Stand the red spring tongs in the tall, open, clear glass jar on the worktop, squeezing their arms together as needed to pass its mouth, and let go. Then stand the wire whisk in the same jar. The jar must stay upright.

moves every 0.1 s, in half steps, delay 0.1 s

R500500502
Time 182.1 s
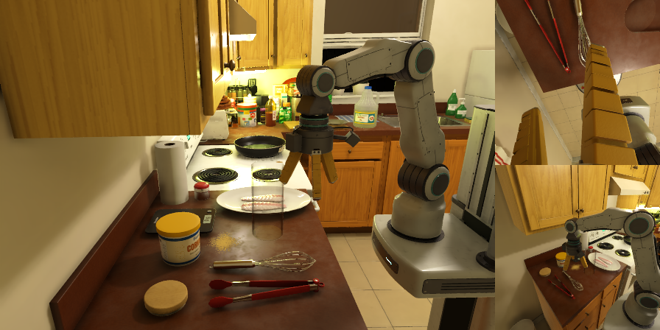C519 R533577432500600500500500600101e593507459

R498504502500496500500
R498512500500490500494
R497530493500478500500
R494546489500466500491
R491564484500452500500
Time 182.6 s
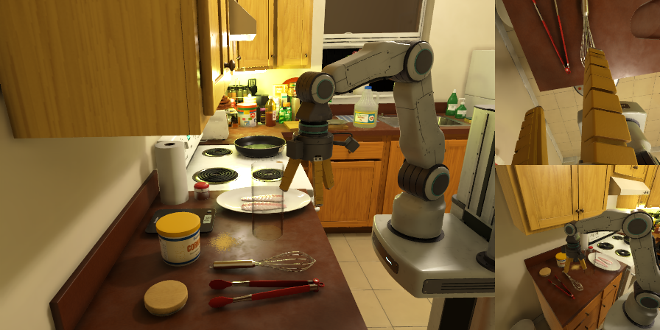C519 R533581430500600500488500599094e592507458

R490580478500440500489
R490590476500432500500
R490594476500430502488
R490592474500430502500
R490590476500430500491
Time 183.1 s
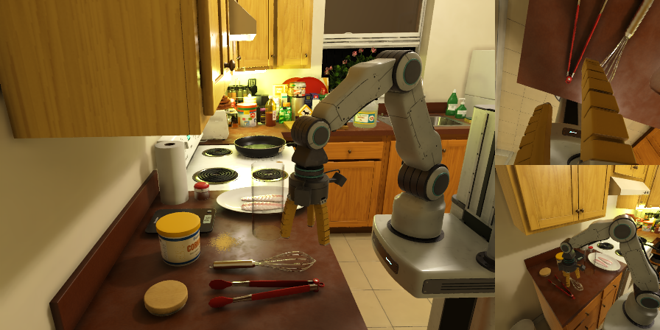C519 R530605424500600500433500575074e583512452

R489582480500438500500
R491566482500448502497
R494546487500462502500
R497530493500478500500
R498514498500488500500
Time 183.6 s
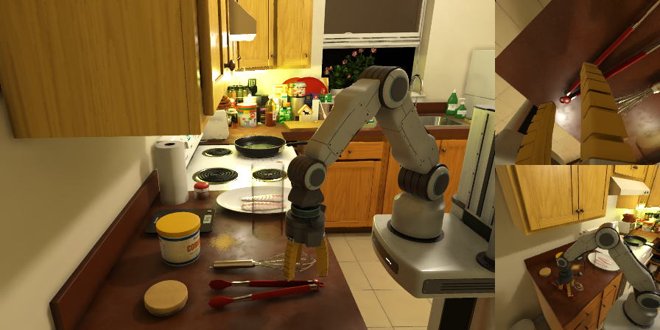C519 R528624418500600500406500535068e573521445

R500504500
hold
hold
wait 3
R499498504
hold
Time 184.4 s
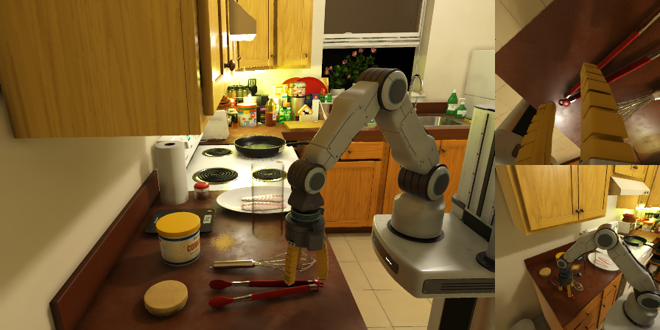C519 R528625418500600500405500531068e573522444

hold
R500502502
R500510502
R499518504
R499532504
R497542504500500502495
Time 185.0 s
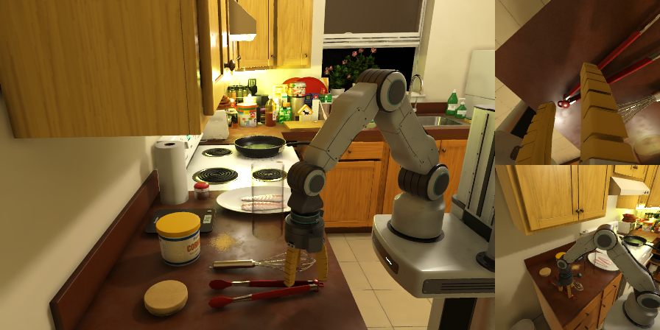C519 R528627418500600500405500531068e572522443

R498542502
R500534502500502500493
R500524502
R500516502
hold
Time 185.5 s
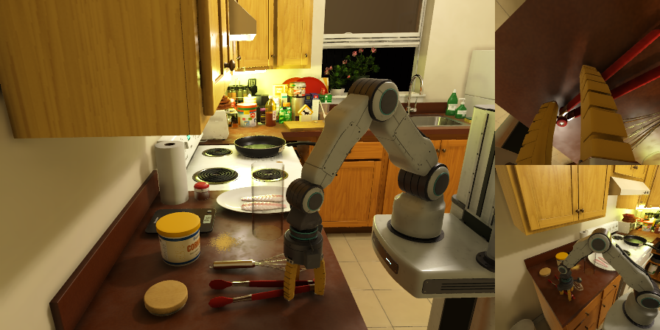C519 R528637418500600500405500532062e567527441

hold
R500500502500500500460
R500500502500500500460
R500500502500500500460
R500498502500500500460
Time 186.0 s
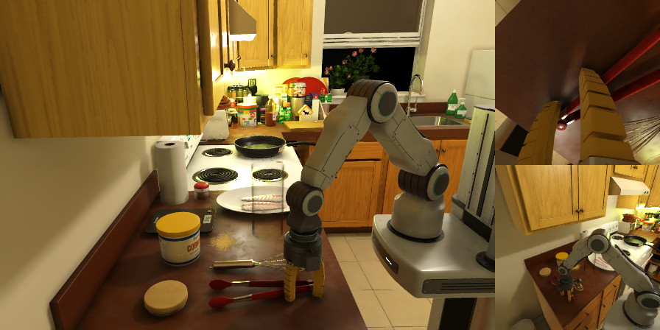C519 R527638418500600500405500532050e567528441

R500498502500498500460
R500500502500498500490
R500500502500500500490
R500500502500500500490
R500500502500500500490
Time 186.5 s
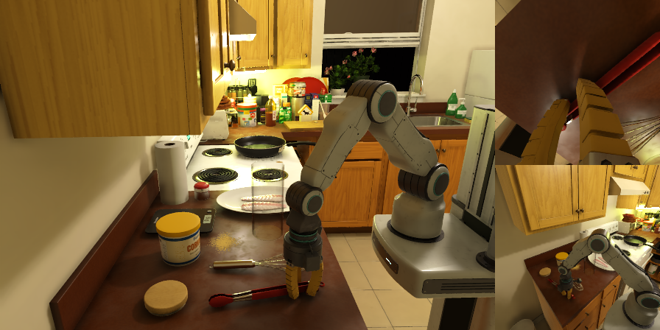C519 R527638418500600500405500532027e567528441

R500500502500500502490
R502500502500500500490
R502498502500500500490
R500498502500500500473
hold
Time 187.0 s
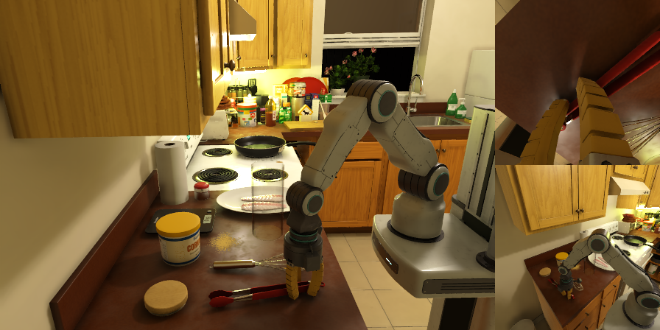C519 R528638418500600500405500532028e567528441

hold
hold
hold
R500490500497500506500
R500476502494502511500
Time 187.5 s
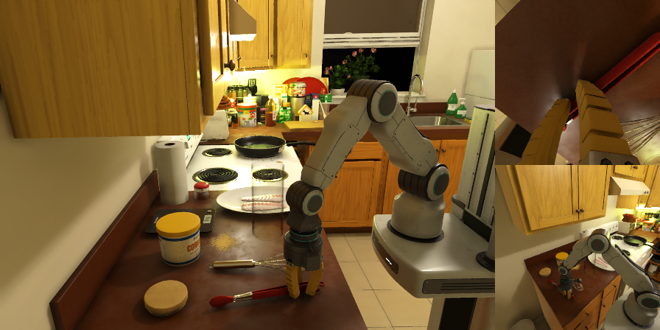C519 R528638419500600500405500532020e567528441

R497452504488506520500
R494430509483510529500
R493410517478520535500
R491400525473530538500
R488400530470538533500
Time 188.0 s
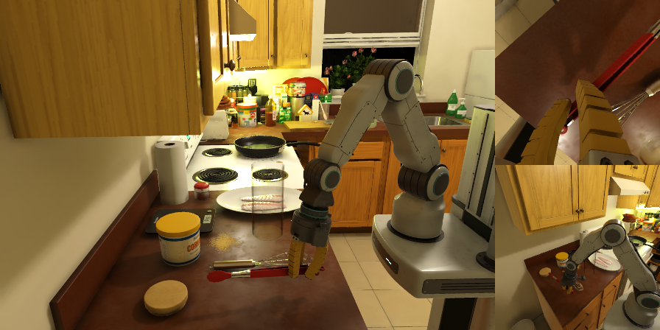C519 R527623420478597488410485541020e580515449

R485404536469542527500
R485410540469546523500
R484414544468546519500
R483418548467548516500
R483420550465548514500
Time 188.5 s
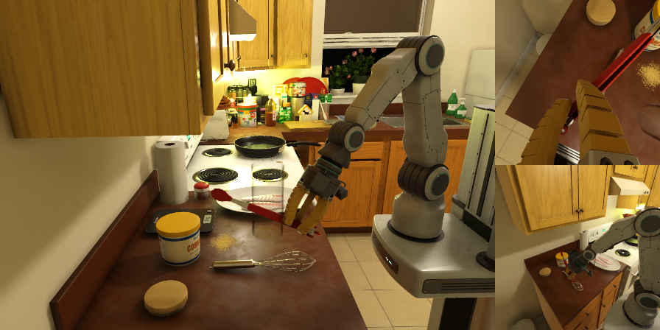C519 R523597429447582477440483578020e602504463

R485420550465546512500
R485420552463546512500
R482422554463546512500
R482422554462546509500
R482420556462544509500
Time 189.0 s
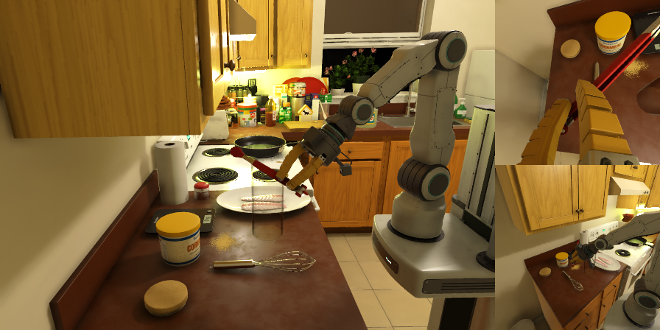C519 R520574442429567479482511598020e619502471

R482420558462544509500
R482422558459544511500
R482420558457542511500
R481420560457542511500
R481422562457540511500
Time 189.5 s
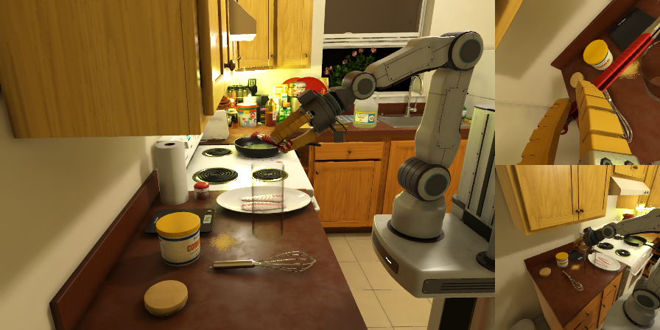C519 R515552456417554488519549585020e629502472

R481424562457540513500
R481428562455538512500
R481432562455538512500
R479436561455536514500
R479442561453536514500
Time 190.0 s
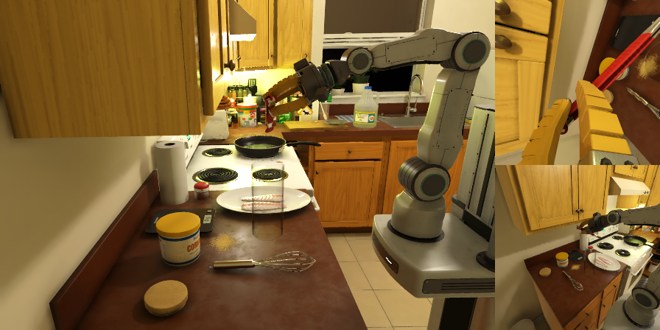C519 R510532471409542500538581545020e632503471

R479450561453534514500
R479458559453532514500
R480466557451532514500
R478478557451530512500
R478486555453528512500
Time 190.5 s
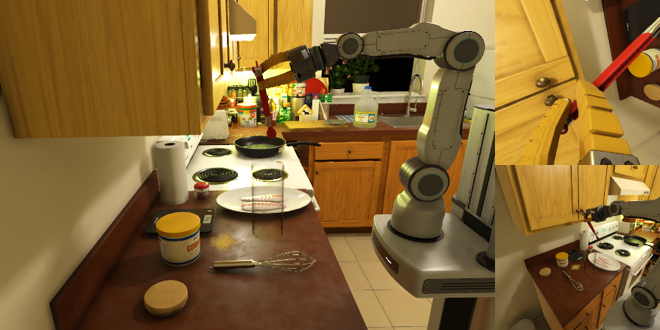C519 R505518486407534512533594491020e627502470

R481494547457526511500
R487498538466520508500
R491502527477514506500
R493502517485508503500
hold
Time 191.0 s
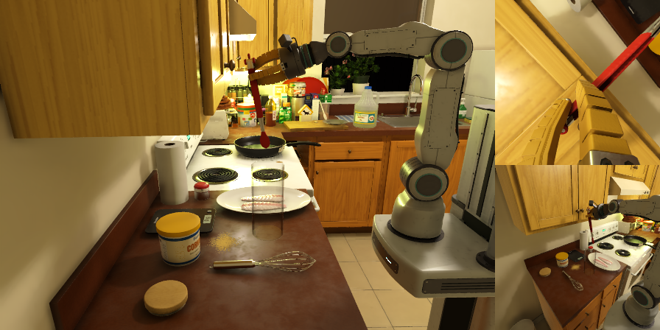C519 R500517496407532520519586452020e622502471

hold
R500500502
R500500502500500500500
R500502502
R500510498
R503520494
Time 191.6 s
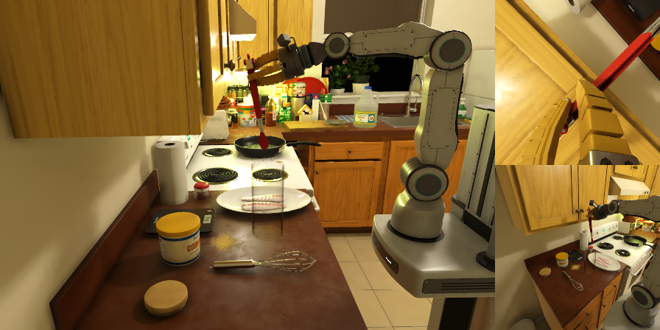C519 R500517497408532521518584449020e621502471

R506536491500498500500
R508548487502496502500
R509554485
R509558485500496500500
R506564491
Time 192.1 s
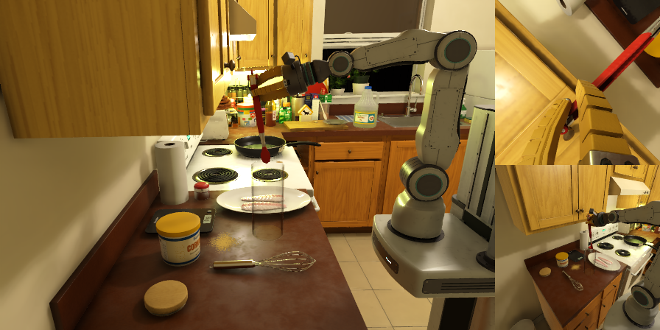C519 R503529494407530519518585451020e624502470

R501570494
R498578498
R498584500
R500584502
R500584502
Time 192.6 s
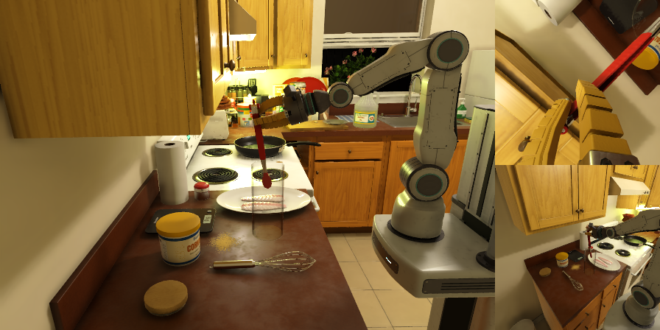C519 R503550493406530518518585451020e620502471

R500576502
R498566502
R498554502
R500542502
R500532502
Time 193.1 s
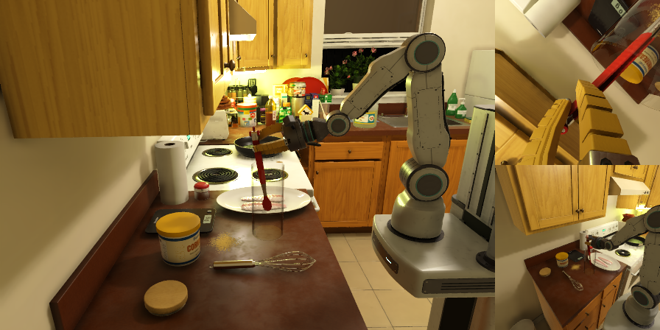C519 R503568493406530518518585451020e607503473

R500522502
R500512500
R500504500
hold
hold
R500500502500500502524
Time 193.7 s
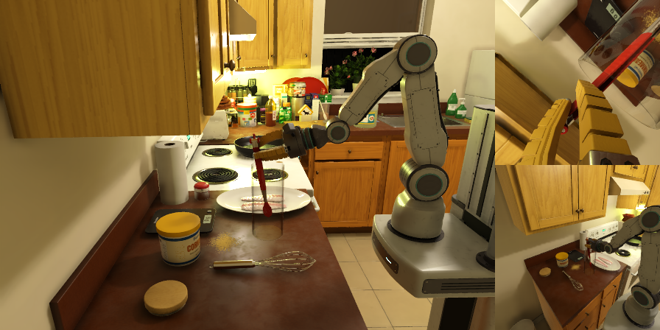C519 R503573493406531518519585451020e603504474

hold
hold
hold
hold
hold
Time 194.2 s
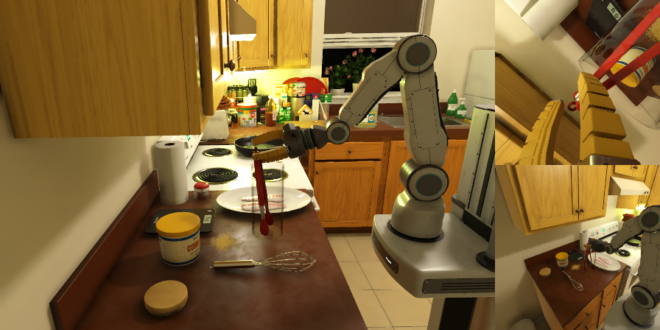C519 R503572493406530518518585451044e603504474

hold
hold
hold
hold
R498502502
hold
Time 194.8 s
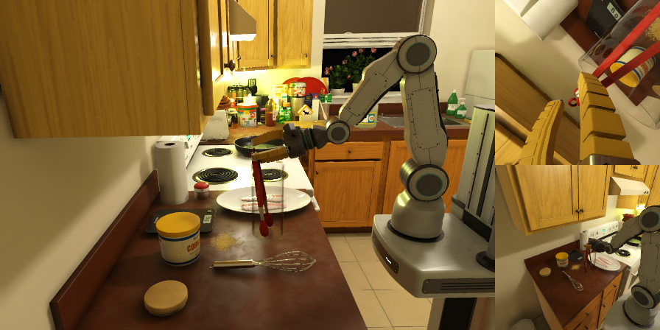C519 R503573493406530518518585451044e603504474

hold
hold
R500490502499500496500
R500474502499500494500
R500450500498500487500
R498432500499498482503
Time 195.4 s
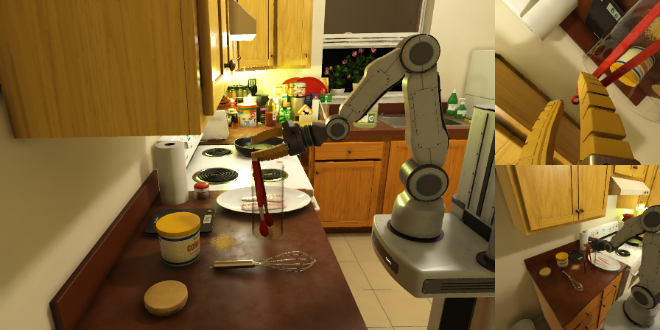C519 R503570493407532518520584450044e606503474

R498420498509494475500
R497420495522484467509
R496444491539472466500
R492474486551462466504
R487496479554456469500
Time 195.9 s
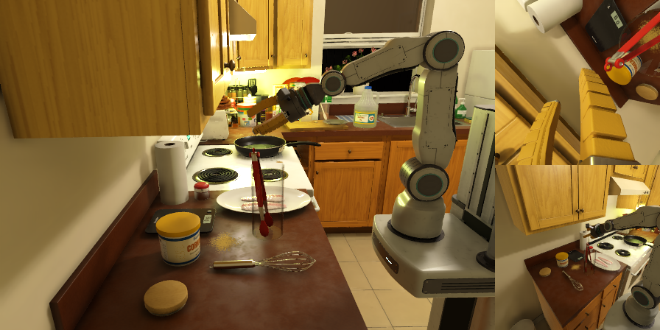C519 R503551491416551515545583469054e617502471

R487506473552452471500
R485516469550450470500
R484524467550446472506
R483534460547444474500
R481540456543442475500
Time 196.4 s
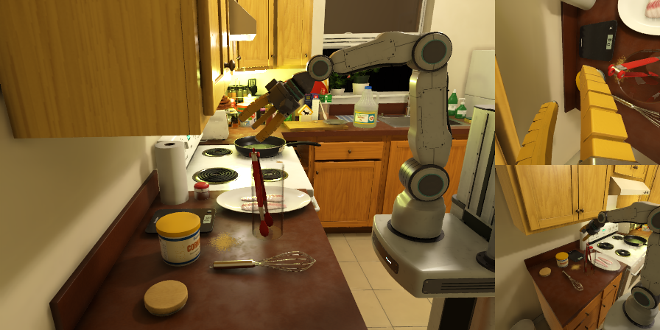C519 R499553484427568508566566535065e609503472

R478550451541440475500
R477560449539438476500
R475570445537438476500
R474578441535436476500
R473586436533434475500
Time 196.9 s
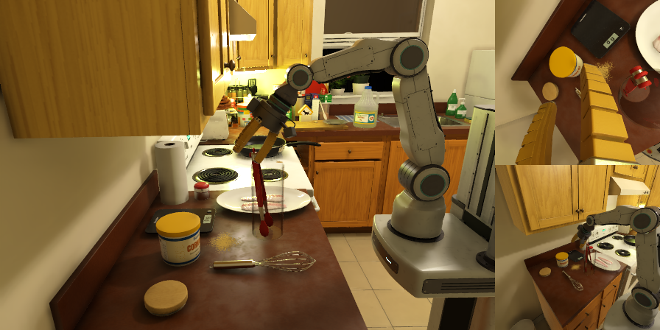C519 R494567471443582500540528587065e594506471

R471594436529434477500
R470598438527436476500
R472602440525436476500
R471602444523434476500
R472602450521434473500
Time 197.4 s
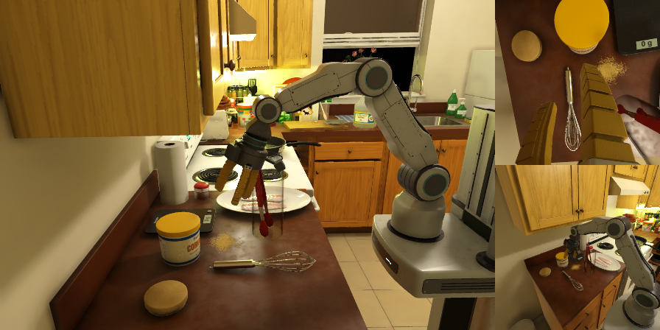C519 R486594454466594496483498598065e570518465

R475596459519432473500
R477588469515432474500
R481568482510442477500
R485548491507452481500
R490528498504466489500
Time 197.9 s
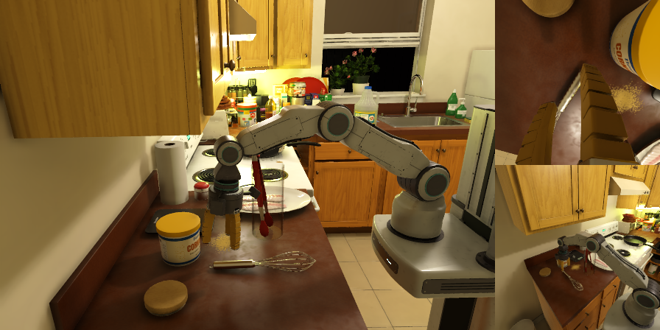C519 R479619444493600499427496569065e548544457

R495514503501480492500
R499502504
R500500502500498500500
hold
hold
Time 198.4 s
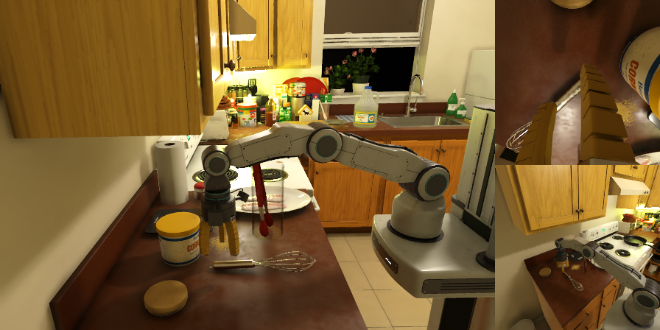C519 R478623443500600500416500554065e543555456

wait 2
R502498502
hold
R502498502
R502498502
hold
R502500502
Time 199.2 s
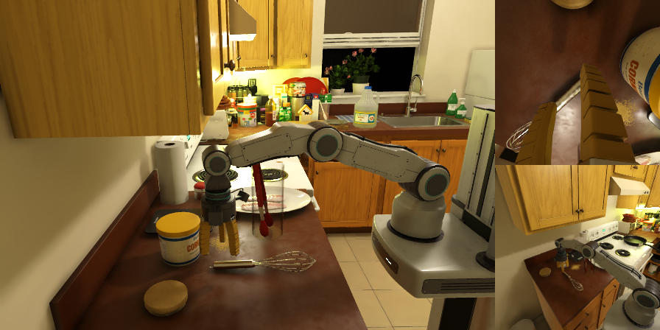C519 R478623443500600500416500554065e543554456

R502508502
R500520502
R500538502
R501550504500500500497
R501548504
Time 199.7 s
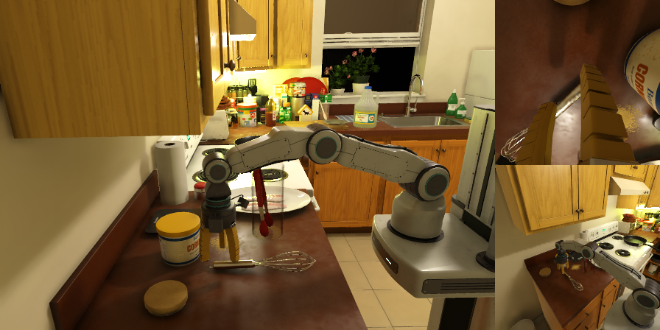C519 R478631443500600500416500554065e542557456

R500538502500500500495
R502528500
R502516500
R502506502
hold
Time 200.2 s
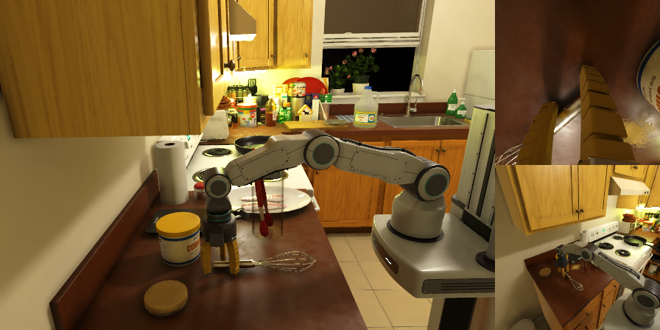C519 R478638443500600500416500554062e541559456

R500500502
R500500502500500500460
R502500502500500500460
R502498502500500500460
R502498502500500500460
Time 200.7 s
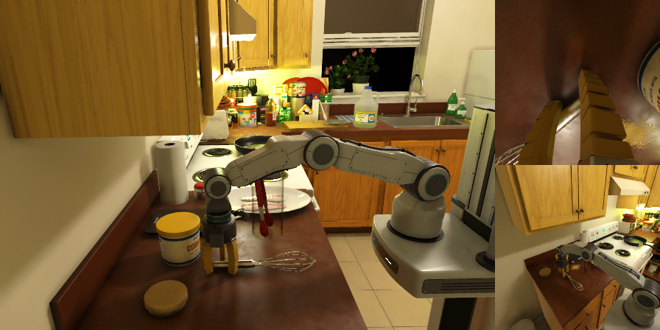C519 R478638444500600500416500554046e541560456

R502500502500500500460
R500500502500500502467
hold
R502500500500500500500
hold
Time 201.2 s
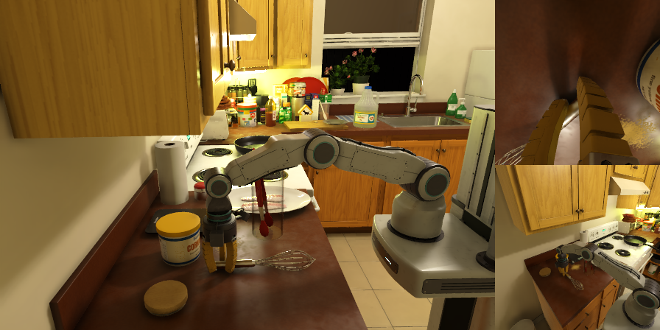C519 R478638444500600500416500554029e541559456

hold
hold
R500490500
R502476500
R506452501499500504500
R514432502499500508500
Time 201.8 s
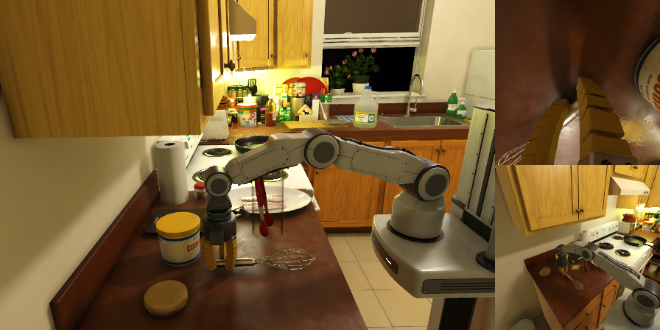C519 R478635443500600500416500554029e541558456

R524410504498498514500
R534396504497498518500
R541390507496498524500
R545392510495498528500
R546392516495500528500
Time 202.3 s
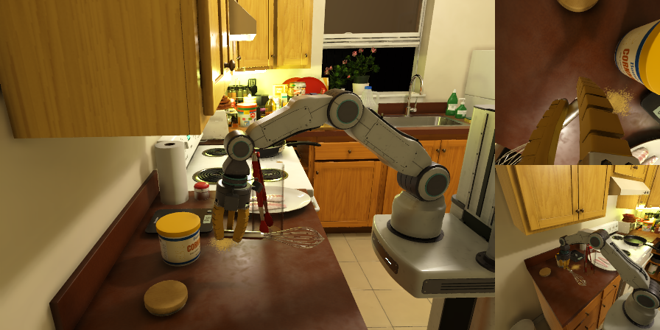C519 R485611444484599497416488553029e557531458

R545392520495500530500
R543394522495500530500
R540394525497500530500
R535392531497500530500
R531392534498502532500
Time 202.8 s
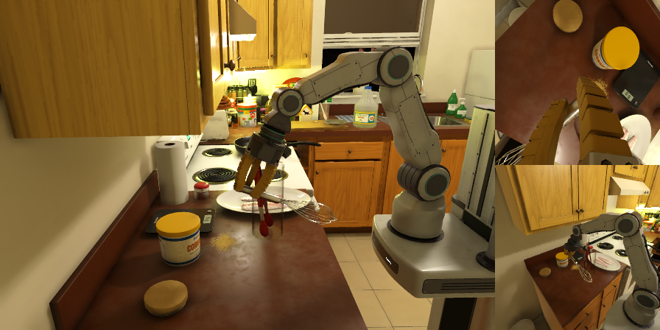C519 R497581449456589492423466554029e586509465

R526392539498502532500
R523392541499504530500
R520394546501506531500
R517394550503506531500
R515396553504508533500
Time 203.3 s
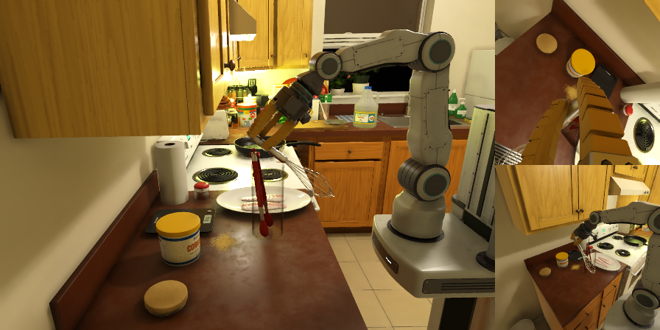C519 R504551459430571493438445557029e612502470

R512396557504508533500
R511398563506510536500
R508400567509512542500
R509408573512514549500
R513420575514516555500
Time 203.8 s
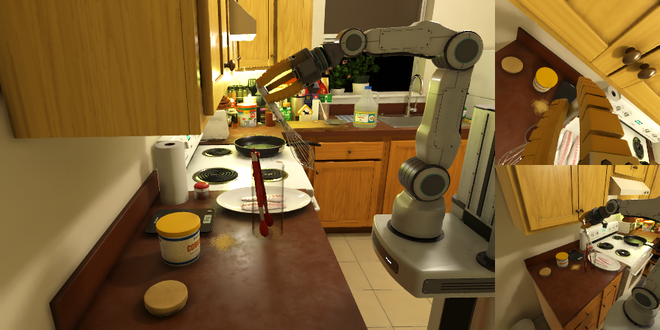C519 R508522474410543503466426557029e629502471

R515450564513514553500
R516480548512512545500
R512498533508508532500
R507504518505504519500
R503504509503502509500
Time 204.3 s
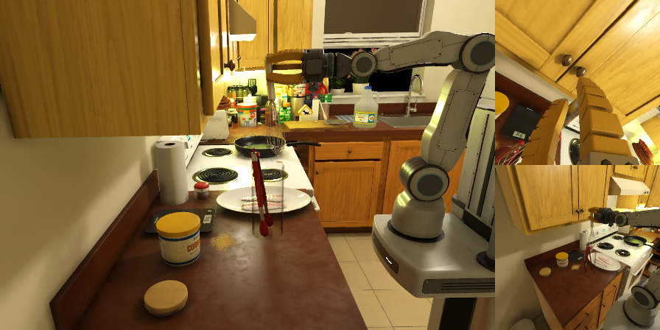C519 R512511488401500516508414550029e637504468

hold
hold
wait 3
R496502501
hold
hold
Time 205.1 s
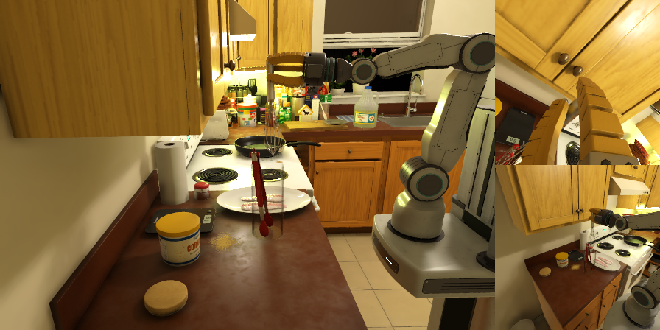C519 R513511489401496517512413549029e637504468

hold
R495512503
R495526503
R496546501
R498562502
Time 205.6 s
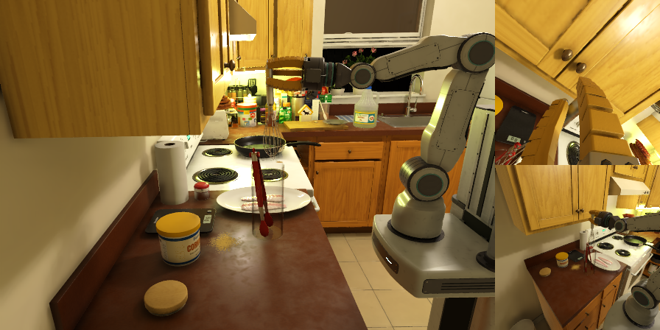C519 R512515489401496517512413549029e636504468

R498572502
R498574502
R498574502
R498568502
R498552502
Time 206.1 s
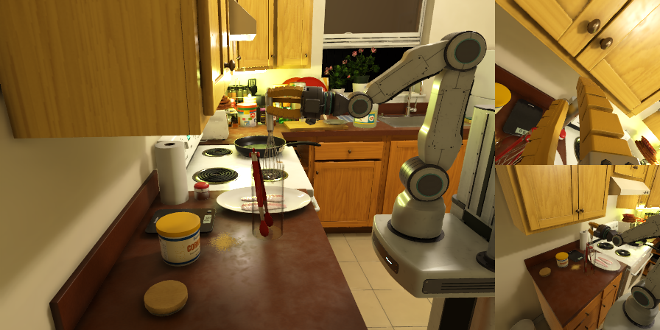C519 R512535489401496516512413549029e629502469

R500532502
R500514502
hold
hold
R498504502
R498516502e498514500
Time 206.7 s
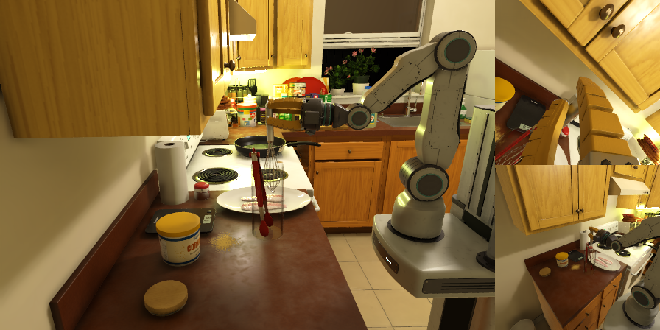C519 R512541489401496517511413549029e623502470

R498530502e500532500
R498542502e498540500
R498550502e491540503
R500548502e494540501
R500540502e500540500
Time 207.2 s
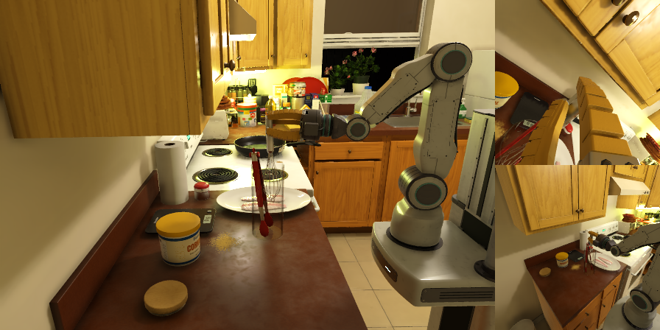C519 R512550489401496517511413549029e622510471

R500538502e500540500
R498538502e500540500
R498538502e500540500
R498538500e500540500
R498538502e500540500
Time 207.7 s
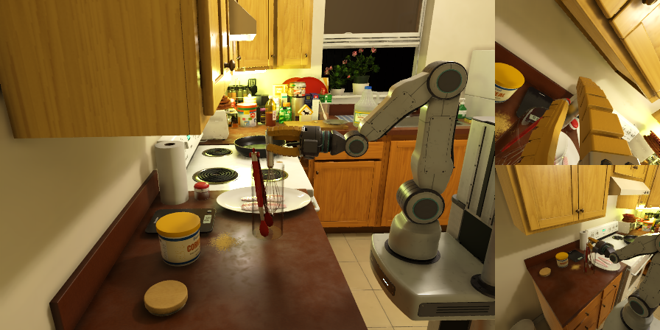C519 R512562489401496517511413549029e622521471

R498532502500500502500e506540499
R498518502e511532498
hold
hold
hold
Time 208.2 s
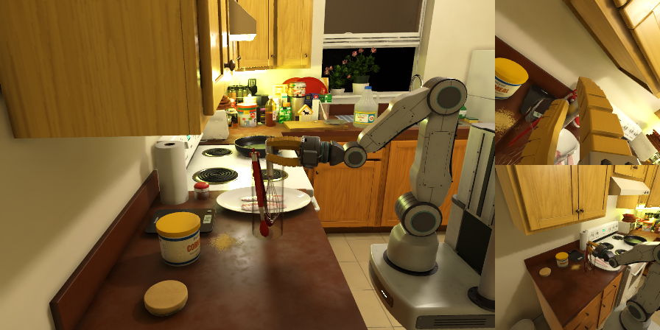C519 R512568489401495516512414549029e623529470

hold
hold
R500502502500500500512
hold
hold
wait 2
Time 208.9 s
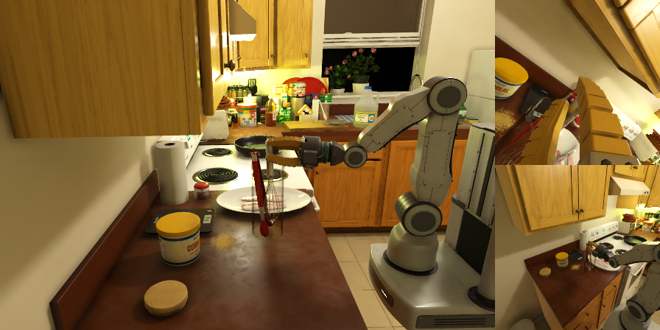C519 R512568489401496517512414549029e623529470

hold
R500496500500500498500
R502488500499500494500
R508472499498500489507
R516454499497500485500
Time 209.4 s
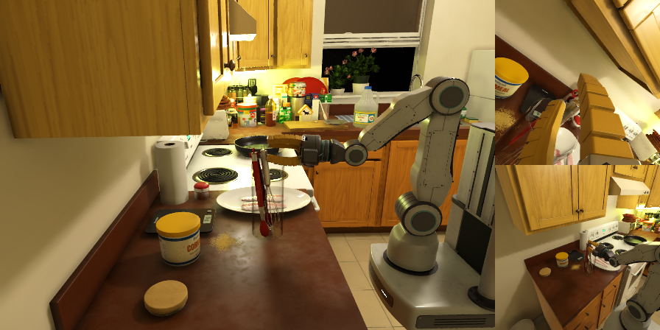C519 R513567489401498516510413549040e626529470

R523444498497500481511
R527442497498500479500
R527450497496500479514
R525458496495500481500
R523462496497500481515
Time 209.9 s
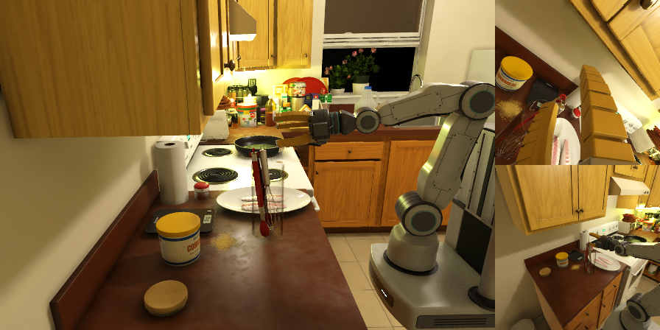C519 R519552488402514516496414551066e643532467

R523466496497500481500
R523468498497500483515
R521470498497500483500
R519472497497500485511
R516476499498500487500
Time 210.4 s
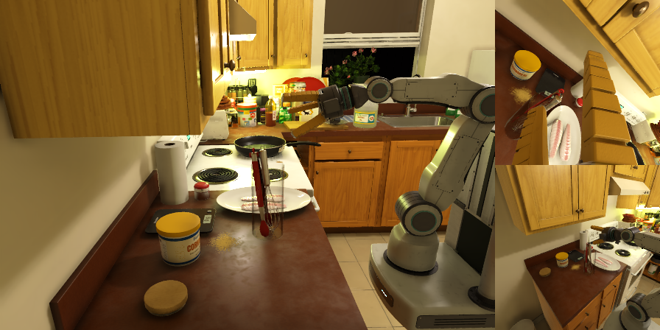C519 R526542486406531516482418554092e648534466

R512484500498500489504
R506490501
R500496500499500496500
R498498502500500498500
hold
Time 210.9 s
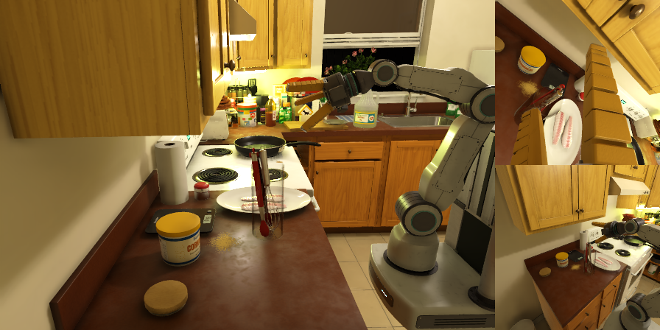C519 R530538486409538515476420555101e648534466

hold
hold
hold
R498502502
hold
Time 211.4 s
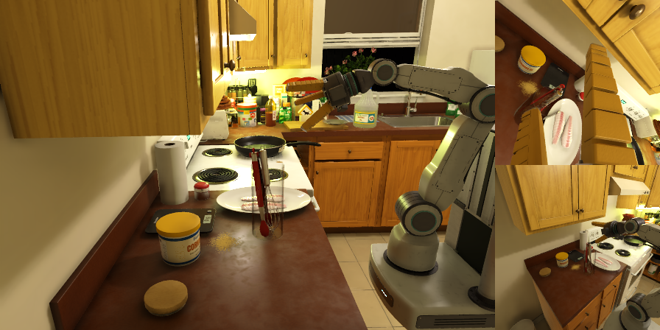C519 R530538486409538515475420555101e648534466

hold
hold
hold
hold
hold
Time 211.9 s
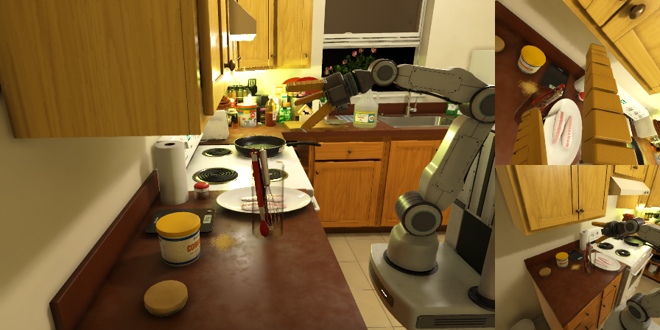C519 R530538486409538515476420555101e648534466

done
